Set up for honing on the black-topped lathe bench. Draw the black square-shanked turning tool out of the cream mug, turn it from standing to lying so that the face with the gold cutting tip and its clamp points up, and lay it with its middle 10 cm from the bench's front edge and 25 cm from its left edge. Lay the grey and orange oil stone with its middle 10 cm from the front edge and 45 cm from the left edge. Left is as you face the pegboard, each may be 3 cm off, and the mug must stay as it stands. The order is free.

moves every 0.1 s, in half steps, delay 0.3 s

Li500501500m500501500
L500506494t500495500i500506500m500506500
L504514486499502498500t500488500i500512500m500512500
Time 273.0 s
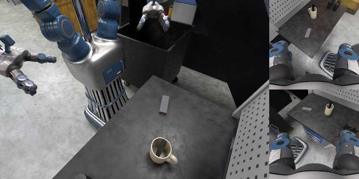C548 R417570333579561499494506400115t500428616i515570617m485570617e386486392 L522569422499563423400498499115t500572616i515429617m485429617e476489506

L508528472497506497500t500488500i500511500m500511500
L513544457499510496500t500490499i500511499m500511499
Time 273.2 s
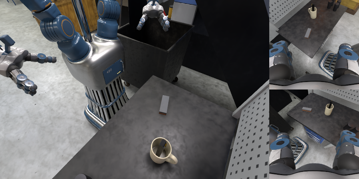C548 R417570333579561499494506400115t500428616i515570617m485570617e386486392 L522569421500563423400498499115t500571616i515431618m485431618e477489505

L517560443498512494500t500494500i500503500m500503500
L521570432496514493500t500494501i500505501m500505501
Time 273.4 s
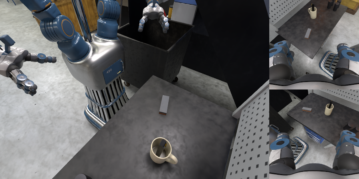C548 R417570333579561499494506400115t500428616i515570617m485570617e386486392 L523571419499563422400499501104t500565617i515438618m485438618e478489504

L521576426496514493500t500498500i500502500m500502500
L521576426496514493500t500498500i500502500m500502500
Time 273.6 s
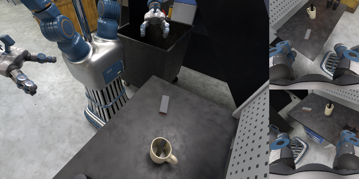C548 R417570333579561499494506400115t500428616i515570617m485570617e386486392 L524577414496563422400501505093t500559616i515444618m485444618e484488497

L520576428495514494500t500489500i500509500m500509500
L520576428495514494500t500499499i500501499m500501499
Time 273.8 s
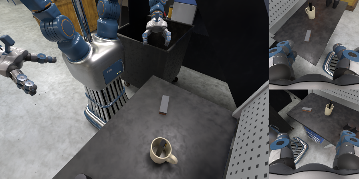C548 R417570333579561499494506400115t500428616i515570617m485570617e386486392 L527587404493562422401504512088t500556617i515445618m485445618e496492479

L521576426495514491500t500495500i500504500m500504500
L520576425495514491500t500503499i500498499m500498499
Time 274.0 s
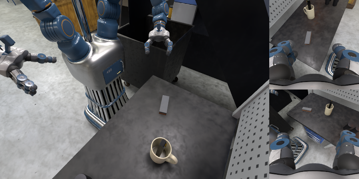C548 R417570333579561499494506400115t500428616i515570617m485570617e386486392 L529596396490561421402507518084t500554617i515447618m485447618e504498468

L521576426496514493500i500499500m500499500
L521574426495514494500
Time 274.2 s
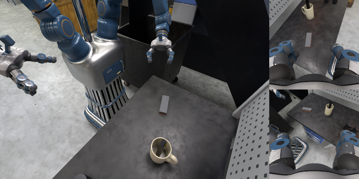C548 R418570333579561499494506400115t500428616i515570617m485570617e386486392 L532604388487560421403510523080t500551616i515449618m485449618e511505459

L521572429495514494500
L518566435496512493500
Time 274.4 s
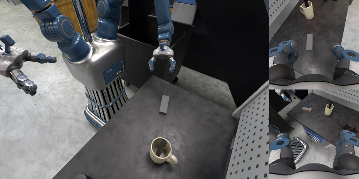C548 R418570333579561499494506400115t500428616i515570617m485570617e386486392 L533611382485559421405512527080t500552616i515449617m485449617e513509455

L514552449498510494500
L510536462497508497500e504548465
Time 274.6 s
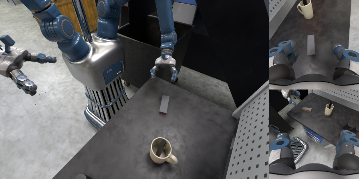C548 R418570333579561499494506400115t500428616i515570617m485570617e386486392 L536619374482558421406515532082t500553616i515448617m485448617e518519447

L508522475497504497500
L504510489
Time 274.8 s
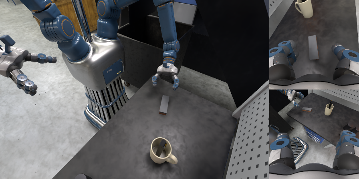C548 R418570333579561499494506400115t500428616i515570617m485570617e386486392 L538626367479558421409517537083t500553616i515448618m485448618e520527441

L500502497
L500500500
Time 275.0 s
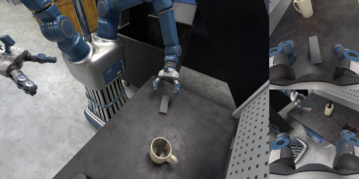C548 R418570333579561499494506400115t500428616i515570617m485570617e386486392 L539630363478557421410519539083t500554616i515448618m485448618e521534436

hold
hold
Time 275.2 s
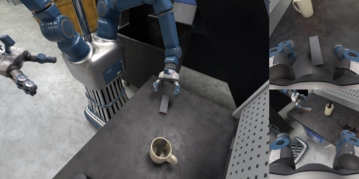C548 R418570333579561499494506400115t500428616i515570617m485570617e386486392 L539631362478557421410519539083t500554616i515448618m485448618e521535436

Lt500499500
L500506497t500493500i500506500m500506500
L499516493t500488500i500511500m500511500
L497530487t500487500i500512500m500512500
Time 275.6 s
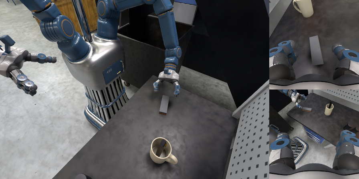C548 R418570333579561499494506400115t500428616i515570617m485570617e386486392 L539631362478557421410519539083t500554616i515448618m485448618e521535436

L494542484t500488500i500512500m500512500
L494548481t500488500i500512500m500512500
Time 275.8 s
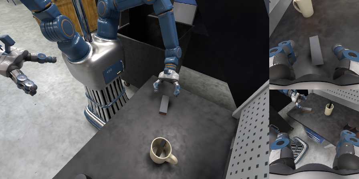C548 R417570333579561499494506400115t500428616i515570617m485570617e386486392 L539632362478557421410519539077t500550616i515450618m485450618e521537435

L494548481t500488500i500512500m500512500
L495540485t500488500i500513500m500513500
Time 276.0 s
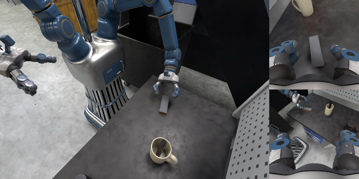C548 R418570333579561499494506400115t500428616i515570617m485570617e386486392 L539634361478557421410519539066t500544616i515456618m485456618e522538434

L498528491t500493500i500508500m500508500
L499518496t500495498i500505498m500505498
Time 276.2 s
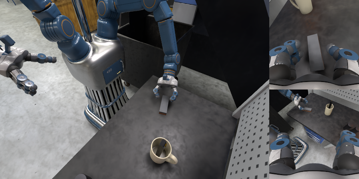C548 R418570333579561499494506400115t500428616i515570617m485570617e386486392 L538640358478557421410519539053t500538616i515462618m485462618e522543433

L499510498t500490495i500508496m500509496
Lt500483490i500513493m500515492
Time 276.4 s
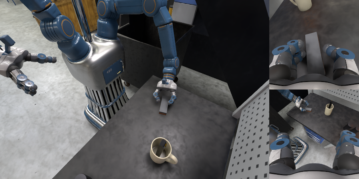C548 R418570333579561499494506400115t500428616i515570617m485570617e386486392 L538645356478557421410519539037t500530616i515470618m485470618e523549431

L500502500t500483491i500512494m500516493
Lt500483491i500510495m500519492
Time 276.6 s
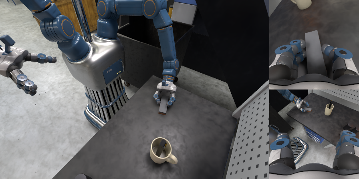C548 R418570333579561499494506400115t500428616i515570617m485570617e386486392 L538647356478557421410519539034t500528616i515473618m485471618e523550431

Lt500486493i500506498
Rt500501500i500497500m500497500 L501500502m502521491
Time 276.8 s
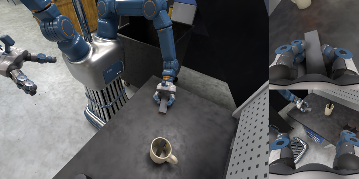C548 R417570333579561499494506400115t500428616i515570617m485570617e386486392 L538647356478557421410519539029t500526614i515478615m485471617e523551431

Rt500508500i500492500m500492500 L501492502m502522491
Rt500512500i500488500m500488500 L501482502t500486493
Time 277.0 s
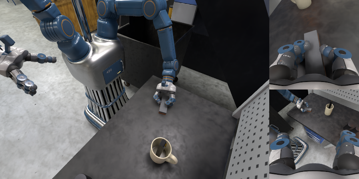C548 R417570333579561499494506400115t500428616i515570617m485570617e386486392 L537647356478557421410519539024t500523613i515484611m484470617e523551430

Rt500511499i500489499m500489499 L497464497m504523490
Rt500510499i500490499m500490499 L489450494
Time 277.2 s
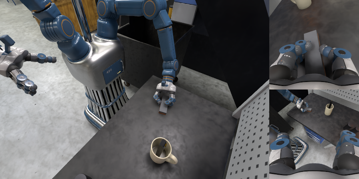C548 R417570333579561499494506400115t500429616i515569618m485569618e386486392 L537647356478557421410519539022t500523613i515487611m483469617e523550431

Rt500511500i500489500m500489500 L477448485t500488494i500501500m508524489
Rt500512500i500488500m500488500 L461456476e474458488
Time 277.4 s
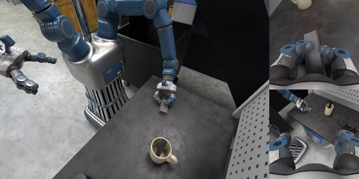C548 R418570333579561499494506400101t500437617i515561618m485561618e386486392 L538645356478557421410519539020t500522613i515488611m480469618e522547431

Rt500512500i500488500m500488500 L442470463
Rt500511500i500488500m500488500 L427486452i500501500m509525489
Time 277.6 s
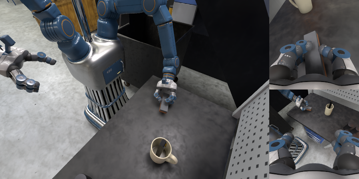C548 R418570333579561499494506400090t500442616i515555617m485555617e386486392 L536639355478557421410519539020t500521613i515488611m480469618e521542431

Rt500505500i500496500m500496500 L418494447
Rt500506499i500495499m500495499 L415498447
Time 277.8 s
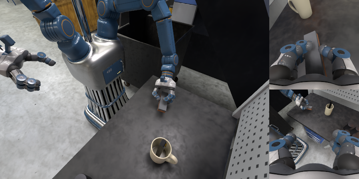C548 R418570333579561499494506400080t500447616i515550618m485550618e386486392 L533635353478557421410519539020t500521613i515488611m480469618e519540430

Rt500502500i500498500m500498500 L413498445
Rt500502500 L413498445t499487493i500501500m509526488
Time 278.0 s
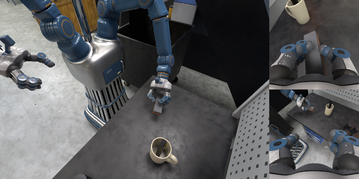C548 R418570333579561499494506400067t500454616i515544617m485544617e386486392 L525634347478557421410519539020t500522613i515488611m480469618e516538427

Rt500510498i500492499m500492499 L413498445
Rt500502500i500498500m500498500 L415498447
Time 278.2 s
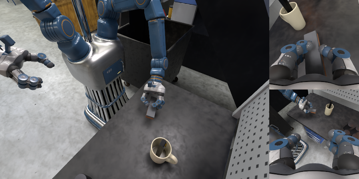C548 R418570333579561499494506400062t500457616i515542617m485542617e386486392 L516634341478557421410519539020t500522613i515489611m481469618e512538424

Rt500506499i500495499m500495499 L418500447
Rt500499501i500500501m500500501 L422504449
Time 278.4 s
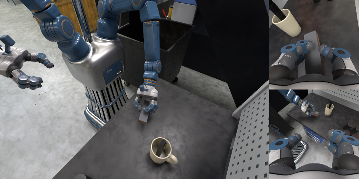C548 R418570333579561499494506400059t500458616i515540617m485540617e386486392 L504634333478557421410519539020t500522613i515489611m481469618e506538417

L435516458t499486493m509526487
L451528471
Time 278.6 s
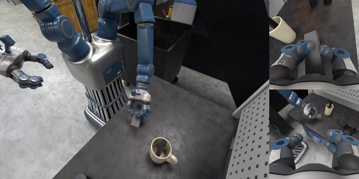C548 R418570333579561499494506400052t500463615i515537617m485537617e386486392 L494634327478557421410519539020t500522613i515490611m482469618e500539413

L470540484
Rt500499500 L486544493
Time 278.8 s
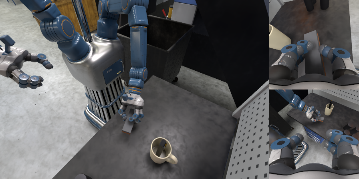C548 R418570333579561499494506400050t500463615i515536617m485536617e386486392 L488634323478557421410519539020t500522613i515490611m482469618e497540411

L496538498
L500528500
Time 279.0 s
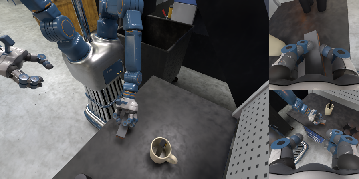C548 R417570333579561499494506400052t500462616i515537618m485537618e386486392 L481639319478558421410519539020t500522614i515490611m482469618e491546406

L501518502t499486492m509526486
L501508502
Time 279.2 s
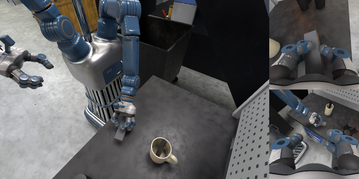C548 R418570333579561499494506400052t500462616i515537618m485537618e386486392 L480643318478557421410519539020t500522614i515490611m483469618e490548405

hold
hold
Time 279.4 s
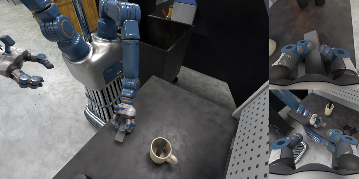C548 R418570333579561499494506400053t500461616i515537618m485537618e386486392 L480647318478557421410519539020t500522614i515490611m484469618e490551404

hold
hold
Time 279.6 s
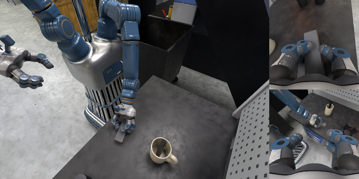C548 R417570333579561499494506400053t500461616i515537618m485537618e386486392 L480647318478557421410519539021t500522614i515490611m485469618e490552404

L500498500
Lt499486493m504527487
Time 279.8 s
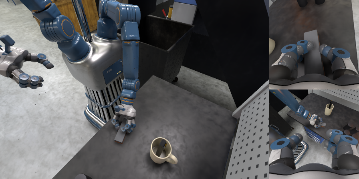C548 R418570333579561499494506400053t500461616i515537618m485537618e386486392 L481647318478557421410519539021t500523614i515490611m486469618e490552404

hold
hold
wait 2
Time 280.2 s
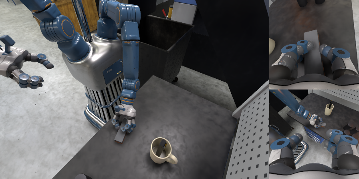C548 R418570333579561499494506400053t500461616i515537618m485537618e386486392 L481647318478557421410519539021t500523615i515490611m486469618e490551404

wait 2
Lt499490495m502520492
Lt500497499m501506498
Lt500501500i500499500m501500500
Lt500501500i500498500m501499500
Lt500502500i500497501m500499500
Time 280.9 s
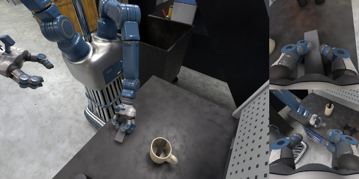C548 R418570333579561499494506400053t500461616i515537618m485537618e386486392 L481647318478557421410519539021t500523615i515490611m486469618e490552404

Lt500502500i500497501m500498500
Lt500507500i500489503m500495499
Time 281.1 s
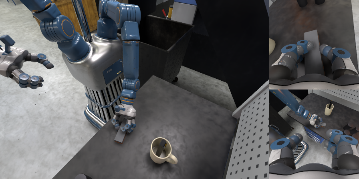C548 R418570333579561499494506400053t500461616i515537618m485537618e386486392 L481647318478557421410519539023t500524615i515490611m486468619e490551404

Lt500513500i500481505m500490499
Li500480505m499494499
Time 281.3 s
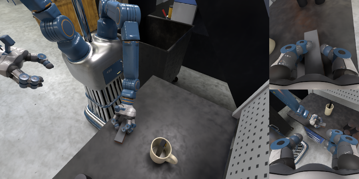C548 R418570333579561499494506400053t500461616i515537618m485537618e386486392 L481647318478557421410519539026t500526615i515488611m486466619e490552404

Li500484504m499498500
Lt500503500i500489502m499502499
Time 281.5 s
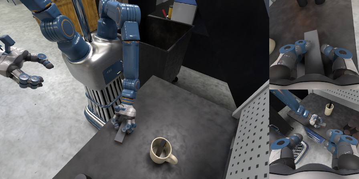C548 R418570333579561499494506400053t500461616i515537618m485537618e386486392 L481647318478557421410519539032t500529615i515484612m486464618e490552404

Lm500503499
R503500500 Lm500503500
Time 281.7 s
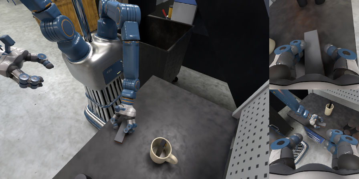C548 R418570333579561499494506400053t500461616i515537618m485537618e386486392 L481647318478557421410519539048t500536615i515472616m485460618e490552404

R510504497500502500500 L500490503
R523512490499504498500 L501478507m500501500
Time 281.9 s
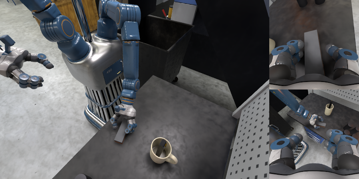C548 R418570333579561499494506400053t500461616i515537618m485537618e386486392 L481647318478557421410519539052t500538615i515466617m485461618e490552404

R542522485497508497500 L505460512500502500500
R558528479497510497500 L511446519500504503500
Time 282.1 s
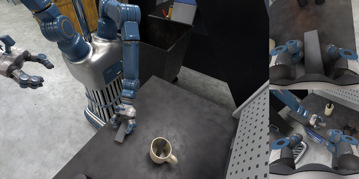C548 R419570333579561498493506400053t500461616i515537618m485537618e386486392 L481646319478557421410519539052t500538615i515464617m485462617e490551404

R574536473496512495500 L526438533498508507500
R585542470495516494500 L538438547494514511500
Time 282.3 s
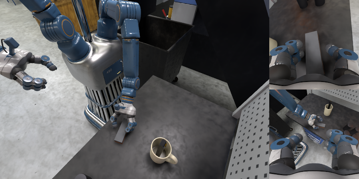C548 R421572332579561497491506401053t500461616i515537618m485537618e386487391 L481644319478557421410519539052t500538615i515464617m485463617e490549405

R588544467495516494500 L551442556492522515500
R588542467496516495500 L560448564492526518500
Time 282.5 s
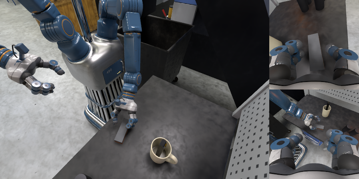C548 R429575329580560493488505401053t500461616i515537618m485537618e386487388 L482637322476557421410518541052t500538615i515464617m485463617e492544407

R588542467498516494500 L565452573492528518500
R586542468496516493500 L565454576491530521500
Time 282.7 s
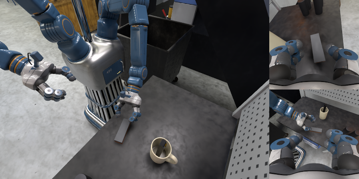C548 R438580326581557487482504402053t500461616i515537618m485537618e386489383 L487631328469553421412515545052t500538615i515464617m485463617e499539413

R585544467495518494500 L567452575491530521500
R588544467495518494500 L568454573491530521500e536508535
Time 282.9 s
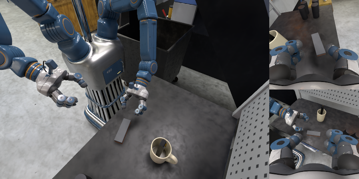C548 R448585322581556482477503403053t500461616i515537618m485537618e387491376 L494625335458548423416512553052t500538615i515464617m485463617e507537420

R588544467495516494500 L568454573491530521500e535518531
R588544467496516495500 L565454573491528521500e533522529
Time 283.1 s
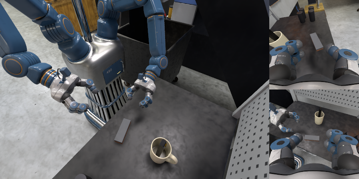C548 R458590318581553477471503404053t500461616i515537618m485537618e390495368 L501620343446542427422508562052t500538615i515464617m485463617e513535426

R588544467496516495500 L561458568492526518500
R588542467495516494500 L555462561493524516500
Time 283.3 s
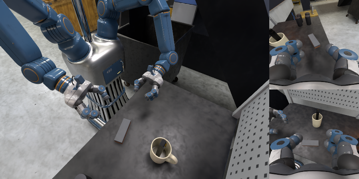C548 R468594315581551471465502406053t500461616i515537618m485537618e393499361 L509615351436535432428504570052t500538615i515464617m485463617e517536430

R586542465495516494500 L543472547495520512500
R585542467493516495500e578556465 L527480532495514510500
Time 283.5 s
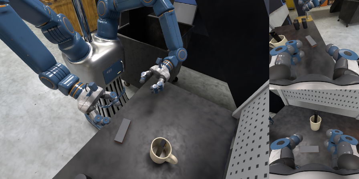C548 R480601310580549465459502409053t500461616i515537618m485537618e403507350 L517608361425527439437502578052t500538615i515464617m485463617e522539435

R579540469495516497500e572554473 L514488517497508505500
R569534473496514495500
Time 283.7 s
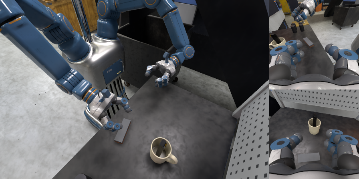C548 R489605307579547460454502411053t500461616i515537618m485537618e411513346 L522605366420522444443500582052t500538615i515464617m485463617e525542437

R551524480496510495500 L500498503
R534516487497508497500
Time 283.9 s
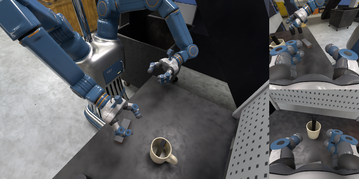C548 R498610303577545455449501414053t500461616i515537618m485537618e419519342 L524604368418520447446500584052t500538615i515464617m485463617e526543438

R518506493
R507502496
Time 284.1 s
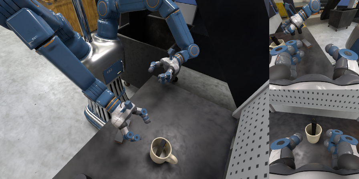C548 R503613302576543452446501416053t500461616i515537618m485537618e423522342 L524604368418520447446500584052t500538615i515464617m485463617e526544438

hold
hold
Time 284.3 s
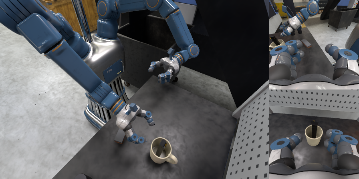C548 R507614301575543450444501417053t500461616i515537618m485537618e427525341 L524604368417520447446500584052t500538615i515464617m485463617e526543438

L500500500
hold
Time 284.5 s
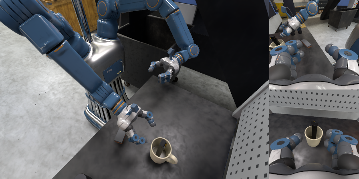C548 R507614300575542449444501417053t500461616i515537618m485537618e428525341 L524604368417520447446500584052t500538615i515464617m485463617e526543438

hold
R498498501
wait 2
Rt500501500i500498500m500498500
R503500497t500505500i500494500m500494500
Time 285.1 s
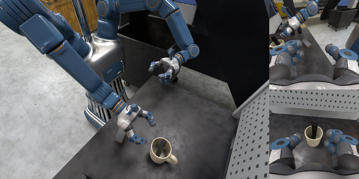C548 R507614300575542449444501417053t500461616i515537618m485537618e428525341 L524604368417520447446500584052t500538615i515464617m485463617e526544438

R509504492
R518510487500502500500t500505500i500494500m500494500
R525514483t500505500i500494500m500494500
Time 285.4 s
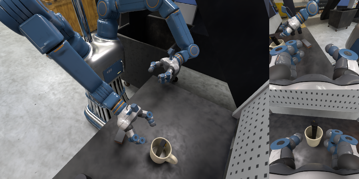C548 R507614300575542449444501417052t500462616i515536618m485536618e428525341 L524604368417520447446500584052t500538615i515464617m485463617e526544438

R531516481498502501500t500505500i500494500m500494500e537520503
R534516478t500505500i500494500m500494500e546522508
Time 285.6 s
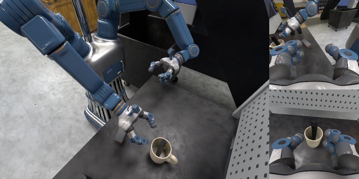C548 R509615298575542449443501418044t500466616i515532618m485532618e430527341 L524604368417520447446500584052t500538615i515464617m485463617e526544438

R533514480t500505500i500493499m500493499e542520509
R526514481500502500500t500505500i500493499m500493499e532520507
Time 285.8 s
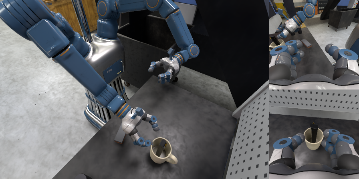C548 R513617296574543448443500418038t500468616i515529618m485529618e433529341 L524604368417520447446500584052t500538615i515464617m485463617e526544438

R520510486t500505500i500494500m500494500
R513508491t500505500i500495500m500495500
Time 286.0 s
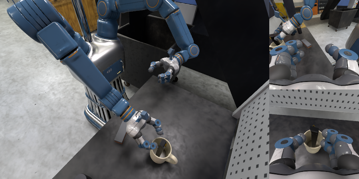C548 R516619294574542448443500418034t500470616i515526618m485526618e436531341 L524604368417520447446500584052t500538615i515464617m485463617e526544438

R508502493t500505500i500495500m500495500
R503502497t500505500i500494500m500494500
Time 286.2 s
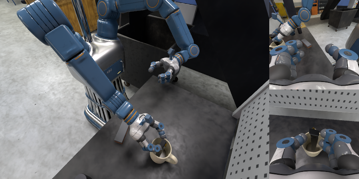C548 R519621292574543448442500418026t500474616i515522617m485522617e440534342 L524604368417520447446500584052t500538615i515464617m485463617e526544438

Rt500505500i500494500m500494500
R501500502t500501499i500499499m500499499
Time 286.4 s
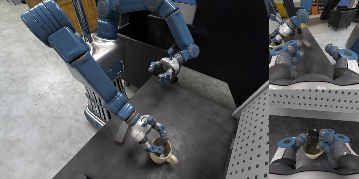C548 R520621291574542448442500418021t500476616i515520618m485520618e441535342 L524604368417520447446500584052t500538615i515464617m485463617e526544438

Rt500508495i500493495m500493495
Rt500516490i500487491m500487491
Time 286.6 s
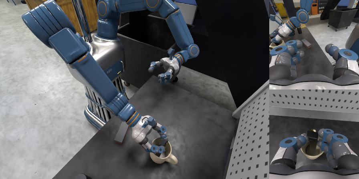C548 R520621291574542448442500418017t500478617i515518618m485518619e441535342 L524604368417520447446500584052t500538615i515464617m485463617e526544438

Rt500520486i500483489m500483489
Rt500519487i500484490
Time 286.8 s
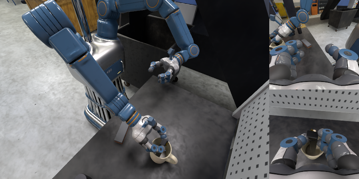C548 R520621291574542448442500418017t500478616i515517618m485518618e441535342 L524604368417520447446500584052t500538615i515464617m485463617e526544438

Rt500518488
hold
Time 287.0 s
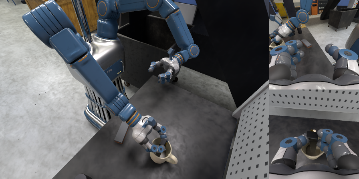C548 R520621291574542448442500418014t500480615i515516617m485517617e441535342 L524604368417520447446500584052t500538615i515464617m485463617e526544438

hold
R498486501500496500500
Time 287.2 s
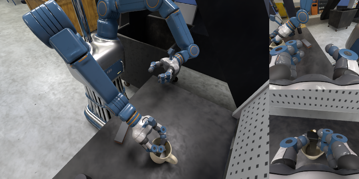C548 R520622291574542448442500418014t500481614i516516617m485517617e441535342 L524604368417520447446500584052t500538615i515464617m485463617e526544438

R498472501500492500500
R499448498499486498500
R498430501500480500500
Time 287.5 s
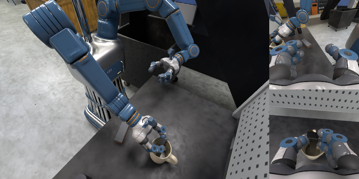C548 R520621291574543449443500418014t500481614i515517617m485517617e441535342 L525604368417519447446500584052t500538615i515464617m485463617e526544438

R497414503502474499500
R497410508500468497500
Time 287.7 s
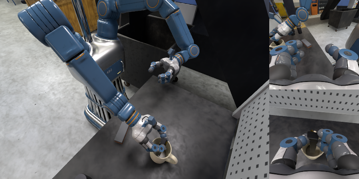C548 R520618291576543451446500416014t500481614i515517617m485517617e440534342 L525604368417519447446500584052t500538615i515464617m485463617e526544438

R492420518500468497500e412488481
R486436533500468497500
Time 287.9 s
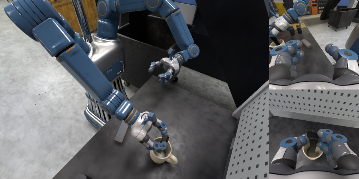C548 R520608292581543460456500410014t500481614i515517617m484517617e431528341 L525604368417519447446500584052t500538615i515464617m485463617e526544438

R482454553500466494500
R480472572499464493500
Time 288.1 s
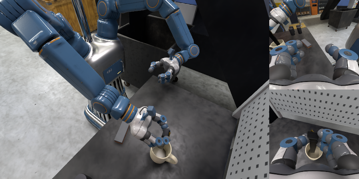C548 R520601292585542468464500407014t500481614i515517617m484517617e427526340 L524604368417519447446500584052t500538615i515464617m485463617e526544438

R478486585501464492500
R478492590502464490500
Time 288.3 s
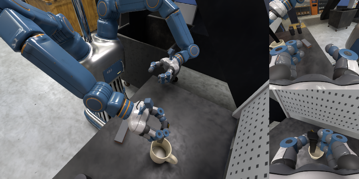C548 R518595296588541478475501403014t500481614i515517617m484517617e418526338 L524604368417520447446500584052t500538615i515464617m485463617e526544438

R476494592502464490500
R474496593502464490500
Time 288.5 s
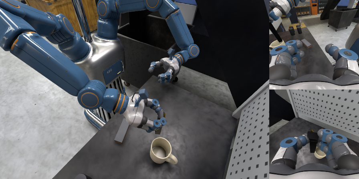C548 R516593305591539490488501401014t500481614i515517617m484517617e412525338 L524604368417519447446500584052t500538615i515464617m485463617e526544438

R474496593503464492500
R476494592503464492500
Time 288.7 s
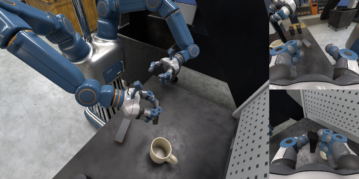C548 R513592317593535505505502400014t500481614i515517617m484517617e409522339 L524604368417519447446500584052t500538615i515464617m485463617e526544438

R476494592501464492500
R475494590501464492500t500517489
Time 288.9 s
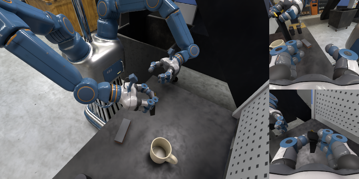C548 R511592324593533514515502401014t500481614i515517617m484517617e408522339 L524604368417519447446500584052t500538615i515464617m485463617e526544438

R477494583503466492500
R482494574502470493500
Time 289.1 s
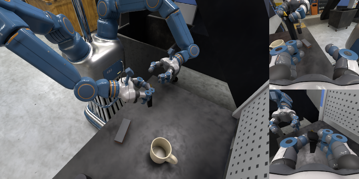C548 R508592334591530527527502404014t500481614i515517617m484517617e407521340 L524604368417519447446500584052t500538615i515464617m485463617e526544438

R486496557500476494500
R489496539502484496500
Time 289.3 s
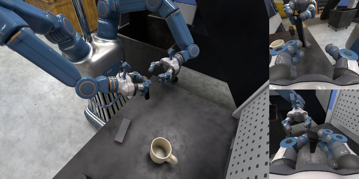C548 R505591345587527541542501409014t500481614i515517617m484517617e407520340 L524604368417519447446500584052t500538615i515464617m485463617e526544438

R493498522503492497500
R496498511502496499500
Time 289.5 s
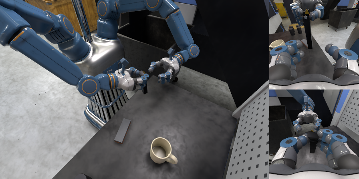C548 R503591350584526547549500413014t500480614i515517617m484517617e407520340 L524604368417520447446500584052t500538615i515464617m485463617e526544438

hold
hold
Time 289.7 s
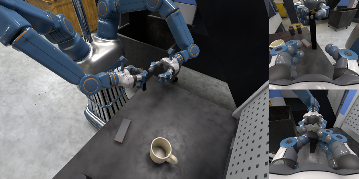C548 R502591354582524552553500415014t500480614i515517617m484517617e407520340 L524604368417520447446500584052t500538615i515464617m485463617e526544438

hold
L493500498t500496500i500504500m500505500
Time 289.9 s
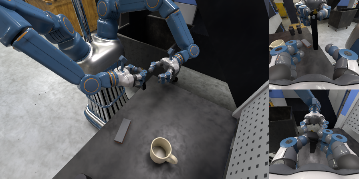C548 R502591355582524553554500416014t500481614i515517617m484517617e408521340 L524604368417520447446500584052t500538615i515464617m485463617e526544438

L486502493498498501500
L477502488500498503500t500496500i500504500
Rt500517490i501483489m501483489 L469504485500498503500t500496500i500504500m500505500
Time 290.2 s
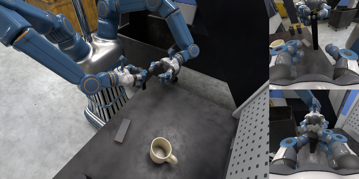C548 R502591355582524553554500416014t500481614i515517617m484517617e408521340 L524604368417520447446500584051t500538615i515464617m485464617e526544438

L463506482500496503500t500496500i500504500m500505500
L459508480t500496500i500504500m500505500
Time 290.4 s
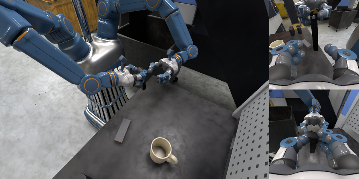C548 R502591355582524553554500416014t500481614i515517617m484517617e408521340 L523604367418519446445500584046t500535615i515466617m485466617e525543438

L462506480498496501500t500496500i500504500m500505500
L469504482t500496500i500504500m500505500
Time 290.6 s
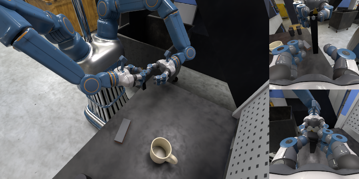C548 R502591354582524552554500416014t500480615i515517617m484517617e408521340 L518605365418517445444499583041t500533615i515469617m485469617e524543436

L477502488t500496500i500504500m500505500
L482502492t500496500i500504500m500505500
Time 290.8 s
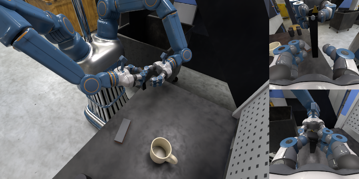C548 R502591355582524553554500416014t500480615i515517617m484517617e408521340 L513606362419517444443499582037t500531615i515471617m485472617e523542435

L489502494t500496500i500504500m500505500
L493500495t500496500i500504500m500505500
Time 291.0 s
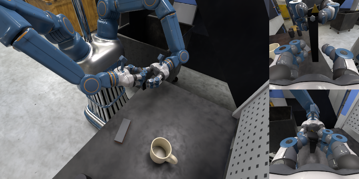C548 R502591355582524552554500416014t500480615i515517617m484517617e408521340 L511606361419516444443499582033t500529615i515472617m485474617e523542435

Lt500496500i500504500m500505500
Lt500496501i500504501m500505500
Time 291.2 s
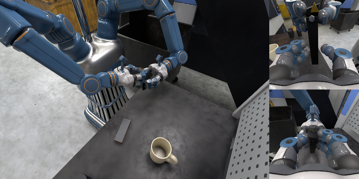C548 R502591355582524552554500416014t500480615i515517617m484517617e408521340 L510607360419517444443499582029t500527615i515474617m485476617e523542434

Lt500496501i500504501m500505500
Lt500496500i500505500m500506500
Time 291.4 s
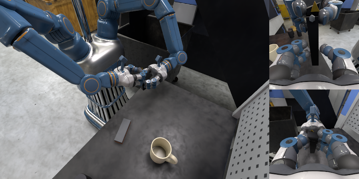C548 R502591355582524552554500416014t500480615i515517617m484517617e408521340 L509607359419516444443499582024t500524615i515476617m485479618e522542434

Lt500500499i500506500m500501500
L498500501t500500499i500507499m500500499
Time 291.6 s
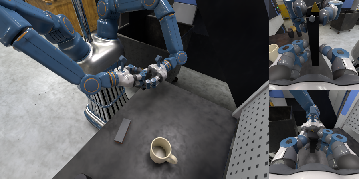C548 R502591355582524552554500416014t500480615i515517617m484517617e408521340 L509607359419517444443499582019t500522616i515479618m485481618e522542434

L497500503i500505500
Lt500490496i500506496m500509496
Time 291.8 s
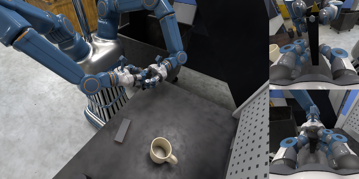C548 R502591354582525552554500416014t500480615i515517617m484516617e408520340 L509607359419517444443499582017t500522616i515481618m485482619e522542434

Lt500483491i500512492m500515492
Lt500478486i500517488m500519489
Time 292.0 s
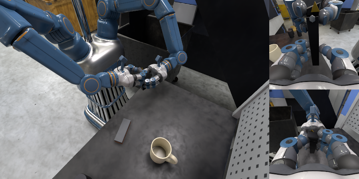C548 R502591355581525553554500416014t500480615i515517617m484516617e408520340 L509607359419517444443499582018t500522616i515483618m485482618e522542434

hold
hold
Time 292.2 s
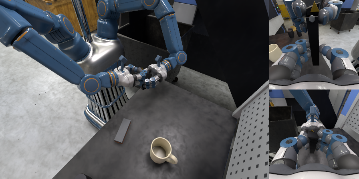C548 R502591355581524553554501416014t500480615i515517617m484516617e408520340 L509607360419516444443499582014t500520615i515483618m485484617e522542434

Rt500509496i501490495m501491496 Lt500481487
Rt500501500i500499500m500499500
Rt500499500i500501500m500501500
Rt500499499i500501499m500501499
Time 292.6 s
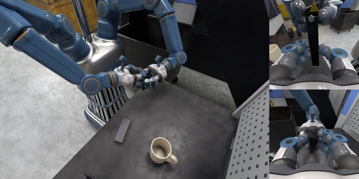C548 R502591355582524553554501416014t500480615i514517617m484516617e408521340 L509607360419517444443499582013t500519615i515483618m485484617e522542434

Rt500498499i500502499m500502499
R498500501t500498499i500502499m500503499
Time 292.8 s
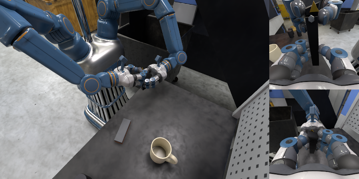C548 R502591355582524553554501416015t500479615i514518618m484517617e408521340 L509607360419517444443499582013t500519615i515483618m485484617e522542434

Rt500491500i501511500m501511500
Rt500490501m501511501
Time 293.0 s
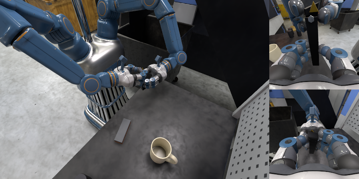C548 R502591355582524553554500416018t500478615i514519618m484518617e408520340 L509607360419517444443499582013t500519615i515483618m485484617e522542434

Rt500493501i501508500
Rt500497500
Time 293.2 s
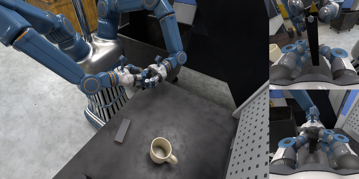C548 R502591355582524553554500416021t500477615i514520617m484519616e408520340 L509607360419517444443499582013t500519615i515483618m485484617e522542434

hold
hold
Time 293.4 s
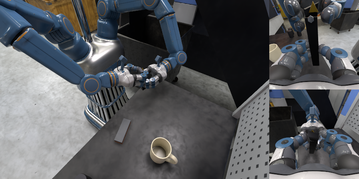C548 R502591355582524553554500416036t500469616i515528617m484527617e408521340 L509607360419517444443499582013t500519615i515483618m484484617e522542434

R495498497
R484494490
R467490481t500500501 L498498501502500499500
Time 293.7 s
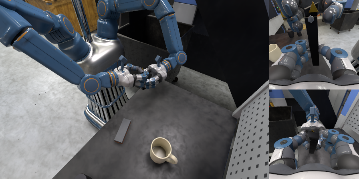C548 R502591355582524553554500416038t500469615i515529617m484529617e408521340 L509607360419517444443499582013t500519615i515483618m484484617e522542434

R451486471500502500500 L500500503505498496500
R437482457498506501500 L501506502509498489500
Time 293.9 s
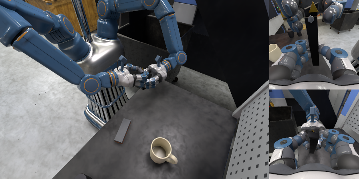C548 R502591354582524553554500416038t500469615i515529617m484529617e407520340 L509607360419517444443499582013t500519615i515483618m484484617e522542434

R425482446498510504500 L501512502515496484500e484474490
R421486439497516508500 L501518502520494480500e477466488
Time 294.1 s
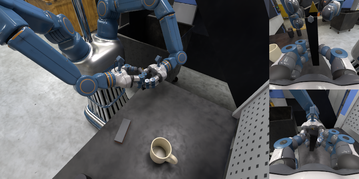C548 R499590352582524552554500416038t500469615i515529617m484530617e405519341 L509607360419517444443499582013t500519615i515483618m484484617e522541434

R423488432498522513500 L504520502522494476500e471462488
R424490430496526514500 L504522502525494474500t500481488i501518488m501519488
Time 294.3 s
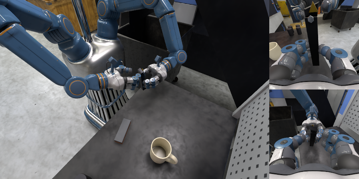C548 R490588346583526549551500414038t500469616i515529617m484530617e399514344 L509608360421524444442498581013t500519615i515483618m484484617e520538433

R425492428495528515500 L504522502526494472500
R425492428495530515500 L504522502526494472500
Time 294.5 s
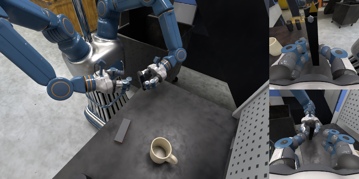C548 R483587340585528545547501412038t500469616i515529617m484530617e397512346 L509610360424532444440496580013t500519615i515483618m484484617e519536432

R427492428495530515500 L503524503526494472500
R433494434495528515500 L504522502526492472500
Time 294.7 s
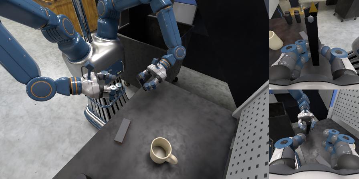C548 R473585331588535534535502406038t500469616i515529617m484530617e391507352 L510614360430548447437495578013t500520615i515483618m484484617e514530430

R439494441496526514500 L504522502526492472500
R452494454498520510500 L504522502525494471500
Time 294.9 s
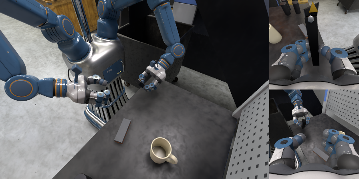C548 R465584322589541523524502403038t500469616i515529617m484530617e389504355 L511617360437560451435494576013t500520615i515483618m484484617e509527428

R467498468498514507500 L504522502525494474500
R480498483 L504524502525494474500
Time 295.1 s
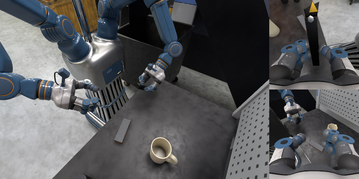C548 R458584315588546513514501401038t500469616i515529617m484530617e388502358 L511619360445571455432493573013t500520615i515483618m485484617e505525425

R492498494498502501500 L504524502526494472500
L503522500526492472500
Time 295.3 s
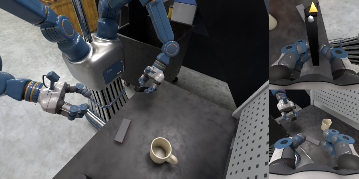C548 R453583311587549506507501400038t500469616i515529617m484530617e387502359 L511622360455580462430494571013t500520615i515483618m485484617e499523422

L503522500525492471500e428512456
L503524500526494472500e425522456
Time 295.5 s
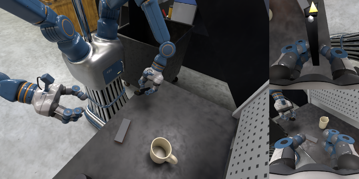C548 R451583309587550505505500400038t500469616i515529617m484530617e387502359 L512625360464588469427494568013t500520615i515483618m485484617e493523418

L503524500525494474500e431530459
L503530500522494476500
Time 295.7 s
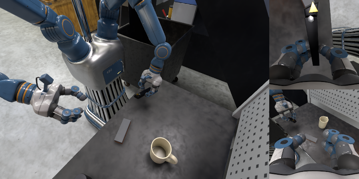C548 R451583309587550504505500400038t500469616i515529617m484530617e387502359 L512628360474594477425495566013t500520615i515483618m485484617e485525413

L504536502519496479500
L503544503515496484500
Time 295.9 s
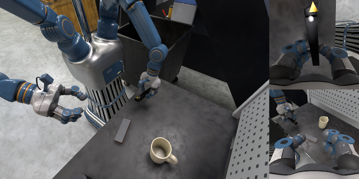C548 R451583309587550504505500400038t500469616i515529617m484530617e387502359 L513630360482597484423496564013t500520615i515483618m485484617e481526410

L501550502508498491500
L500548500503500495500
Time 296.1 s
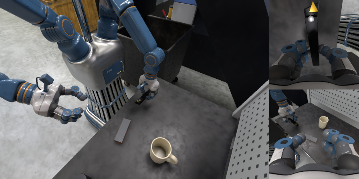C548 R451583309587550504505500400038t500469616i515529617m484530617e387502359 L513634360491599492422498562013t500520615i515483618m485484617e475530406

L500538500
L498524501
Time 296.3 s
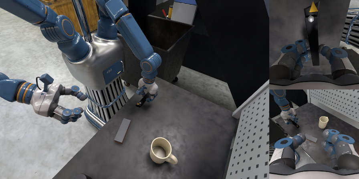C548 R451583309587550504505500400038t500469616i515529617m484530617e387502359 L513640360499600499420499561013t500520615i515483618m485484617e471538402

L498512501
L500502500
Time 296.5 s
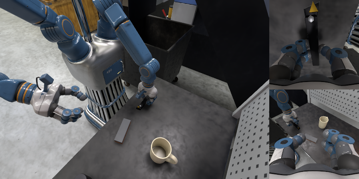C548 R451583309587550504505500400038t500469616i515529617m484530617e387502359 L513645360500600500421500561013t500520615i515483618m485484617e471540401

hold
hold
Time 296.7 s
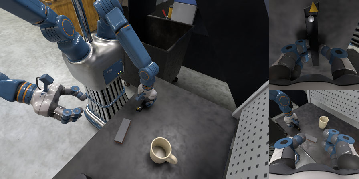C548 R451583309587550504505500400038t500469616i515529617m484530617e387502359 L513648360500600501421500561013t500520615i515483618m485484617e472543401

hold
hold
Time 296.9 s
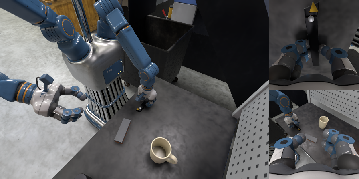C548 R451583309587550504505500400038t500469616i515529617m484530617e387502359 L513649360500600500421500561013t500520615i515483618m485484617e472543401

L500494500
hold
L500494500
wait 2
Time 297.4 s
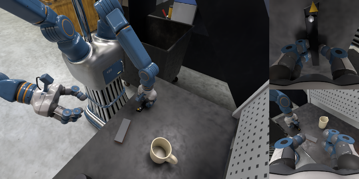C548 R451583309587550504505500400038t500469616i515529617m484530617e387502359 L513649360500600500421500561013t500520615i515483618m485484617e472543401

Lt500486492i501514491m501515491
Lt500495498i500505498m500505498
Lt500501500i500499500m500499500
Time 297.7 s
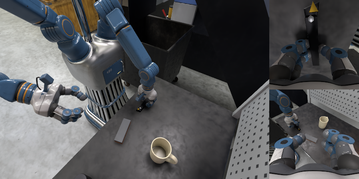C548 R451583309587550504505500400038t500469616i515529617m484530617e387502359 L513648360500600500421500561013t500520615i515483618m485484617e472543401

Li500499500
Lt500501499i500498499m500498499
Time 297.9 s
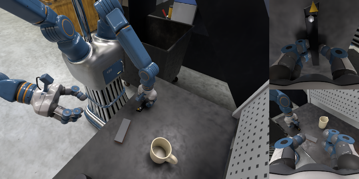C548 R451583309587550504505500400038t500469616i515529617m484530617e387502359 L513648360500600500421500561014t500520616i515483618m485484617e472543401

Lt500501499i500498499m500498499
Lt500505499i500493499m500493499
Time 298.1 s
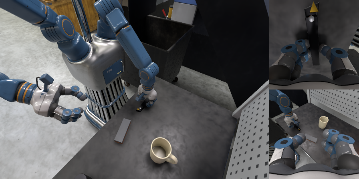C548 R451583309587550504505500400038t500469616i515529617m484530617e387502359 L513648360500600500421500561017t500522616i515481618m485482618e472543401

Lt500512500i500488500m500487500
Lt500512500
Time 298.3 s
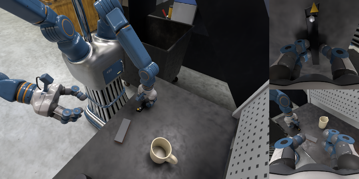C548 R451583309587550504505500400038t500469616i515529617m484530617e387502359 L513648360500600500421500561019t500523616i515481617m485482617e472543401

Lt500507500
Lt500502500
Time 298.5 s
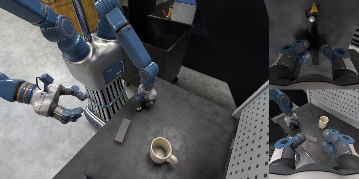C548 R451583309587550504505500400038t500469616i515529617m484530617e387502359 L513648360500600500421500561023t500525615i515478617m485479617e472542401

hold
L500498500
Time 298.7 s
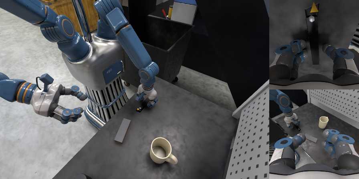C548 R451583309587550504505500400038t500469616i515529617m484530617e387502359 L513648360500600500421500561040t500533616i515471617m485471617e472542401

L500490500
L498478501
L500462503498498501500
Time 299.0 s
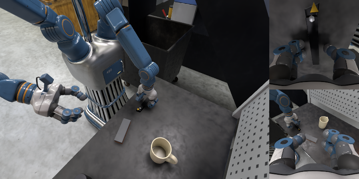C548 R451583309587550504505500400038t500469616i515529617m484530617e387502359 L513648360500600500421500561041t500533616i515469617m485469617e472543401

L500448506497498503500
L501442510493496504500e499448520
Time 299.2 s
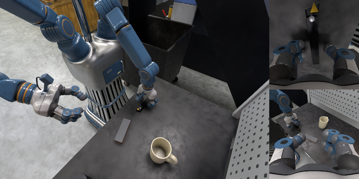C548 R451583309587550504505500400038t500469616i515529617m484530617e387502359 L513647360500600500421500561042t500533616i515469617m485469617e471541401

L499442517488494508500e505440527
L498448525481490511500
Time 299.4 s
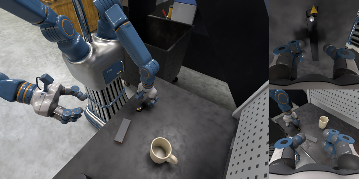C548 R451583309587550504505500400038t500469616i515529617m484530617e387502359 L514642360500600499420500560042t500533616i515469617m485469617e471536403

L499456533478488514500
L502460536475486517500
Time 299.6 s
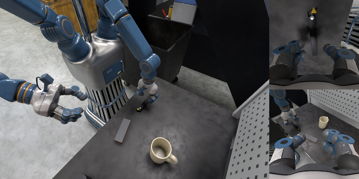C548 R451583309587550504505500400038t500469616i515529617m484530617e387502359 L514637361499600497419501559042t500533616i515469617m485469617e471533404

L499462535472486516500
L499462535472486516500
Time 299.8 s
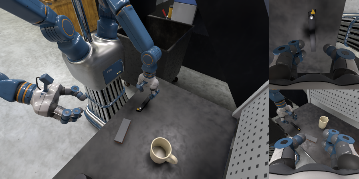C548 R451583309587550504505500400038t500469616i515529617m484530617e387502359 L513630365494599487417502555042t500533616i515469617m485469617e476522411

L500462537473486518500
L500466534476486515500
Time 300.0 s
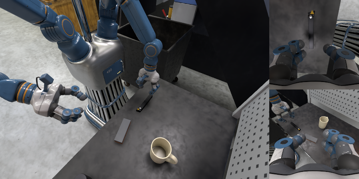C548 R451583309587550504505500400038t500469616i515529617m484530617e387502359 L513626369489597477414502550042t500533616i515469617m485469617e483514419

L499470527481488511500
L499478520485492507500
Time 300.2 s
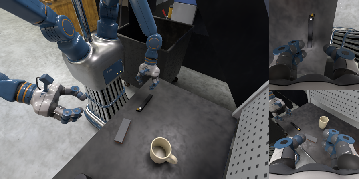C548 R451583309587550504505500400038t500469616i515529617m484530617e387502359 L513623372486594468412502547042t500533616i515469617m485469617e486512423

L499488511490496506500
L500494506
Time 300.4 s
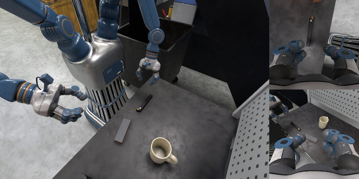C548 R451583309587550504505500400038t500469616i515529617m484530617e387502359 L513618376482588457409501540042t500533616i515469617m485469617e495506435

hold
hold
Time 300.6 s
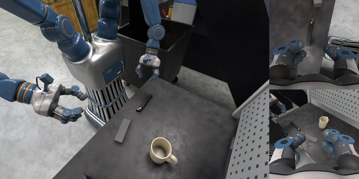C548 R451583309587550504505500400038t500469616i515529617m484530617e387502359 L513616378481586453408501538042t500533616i515469617m485469617e497505438

L500500500
hold
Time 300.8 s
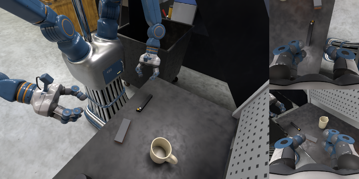C548 R451583309587550504505500400038t500469616i515529617m484530617e387502359 L513616378480585451407500538042t500533616i515469617m485469617e498505439

hold
L500502500
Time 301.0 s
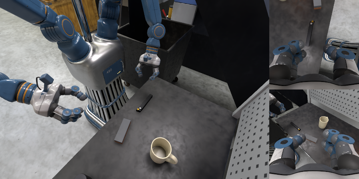C548 R451583309587550504505500400038t500469616i515529617m484530617e387502359 L513616378480585451408500538042t500533616i515469617m485469617e498505439

L500504500e498502494
Le496502495
hold
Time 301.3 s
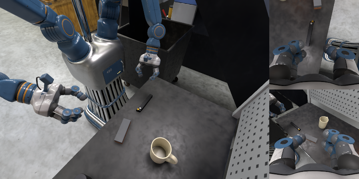C548 R451583309587550504505500400038t500469616i515529617m484530617e387502359 L513616378480585451408500538042t500533616i515469617m485469617e498505439

hold
hold
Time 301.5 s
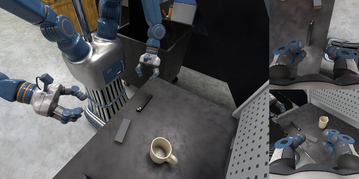C548 R451583309587550504505500400038t500469616i515529617m484530617e387502359 L513616378480585451408500538042t500533616i515469617m485469617e498506439

hold
hold
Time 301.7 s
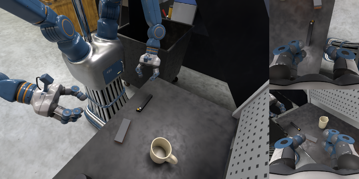C548 R451583309587550504505500400038t500469616i515529617m484530617e387502359 L513616378480585451408500538042t500533616i515469617m485469617e498506439

hold
hold
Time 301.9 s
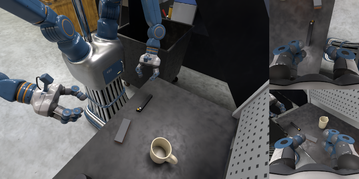C548 R451583309587550504505500400038t500469616i515529617m484530617e387502359 L513616378480585451408500538042t500533616i515469617m485469617e498506439

hold
hold
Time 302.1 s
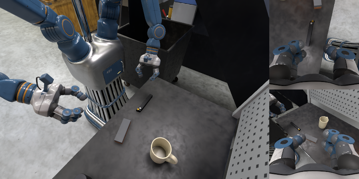C548 R451583309587550504505500400038t500469616i515529617m484530617e387502359 L513616378480585451408500538042t500533616i515469617m485469617e498506439

hold
hold
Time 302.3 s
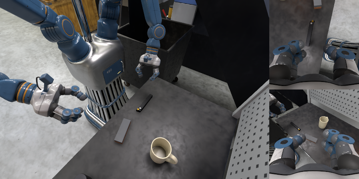C548 R451583309587550504505500400038t500469616i515529617m484530617e387502359 L513616378480585451408500538042t500533616i515469617m485469617e498506439

done
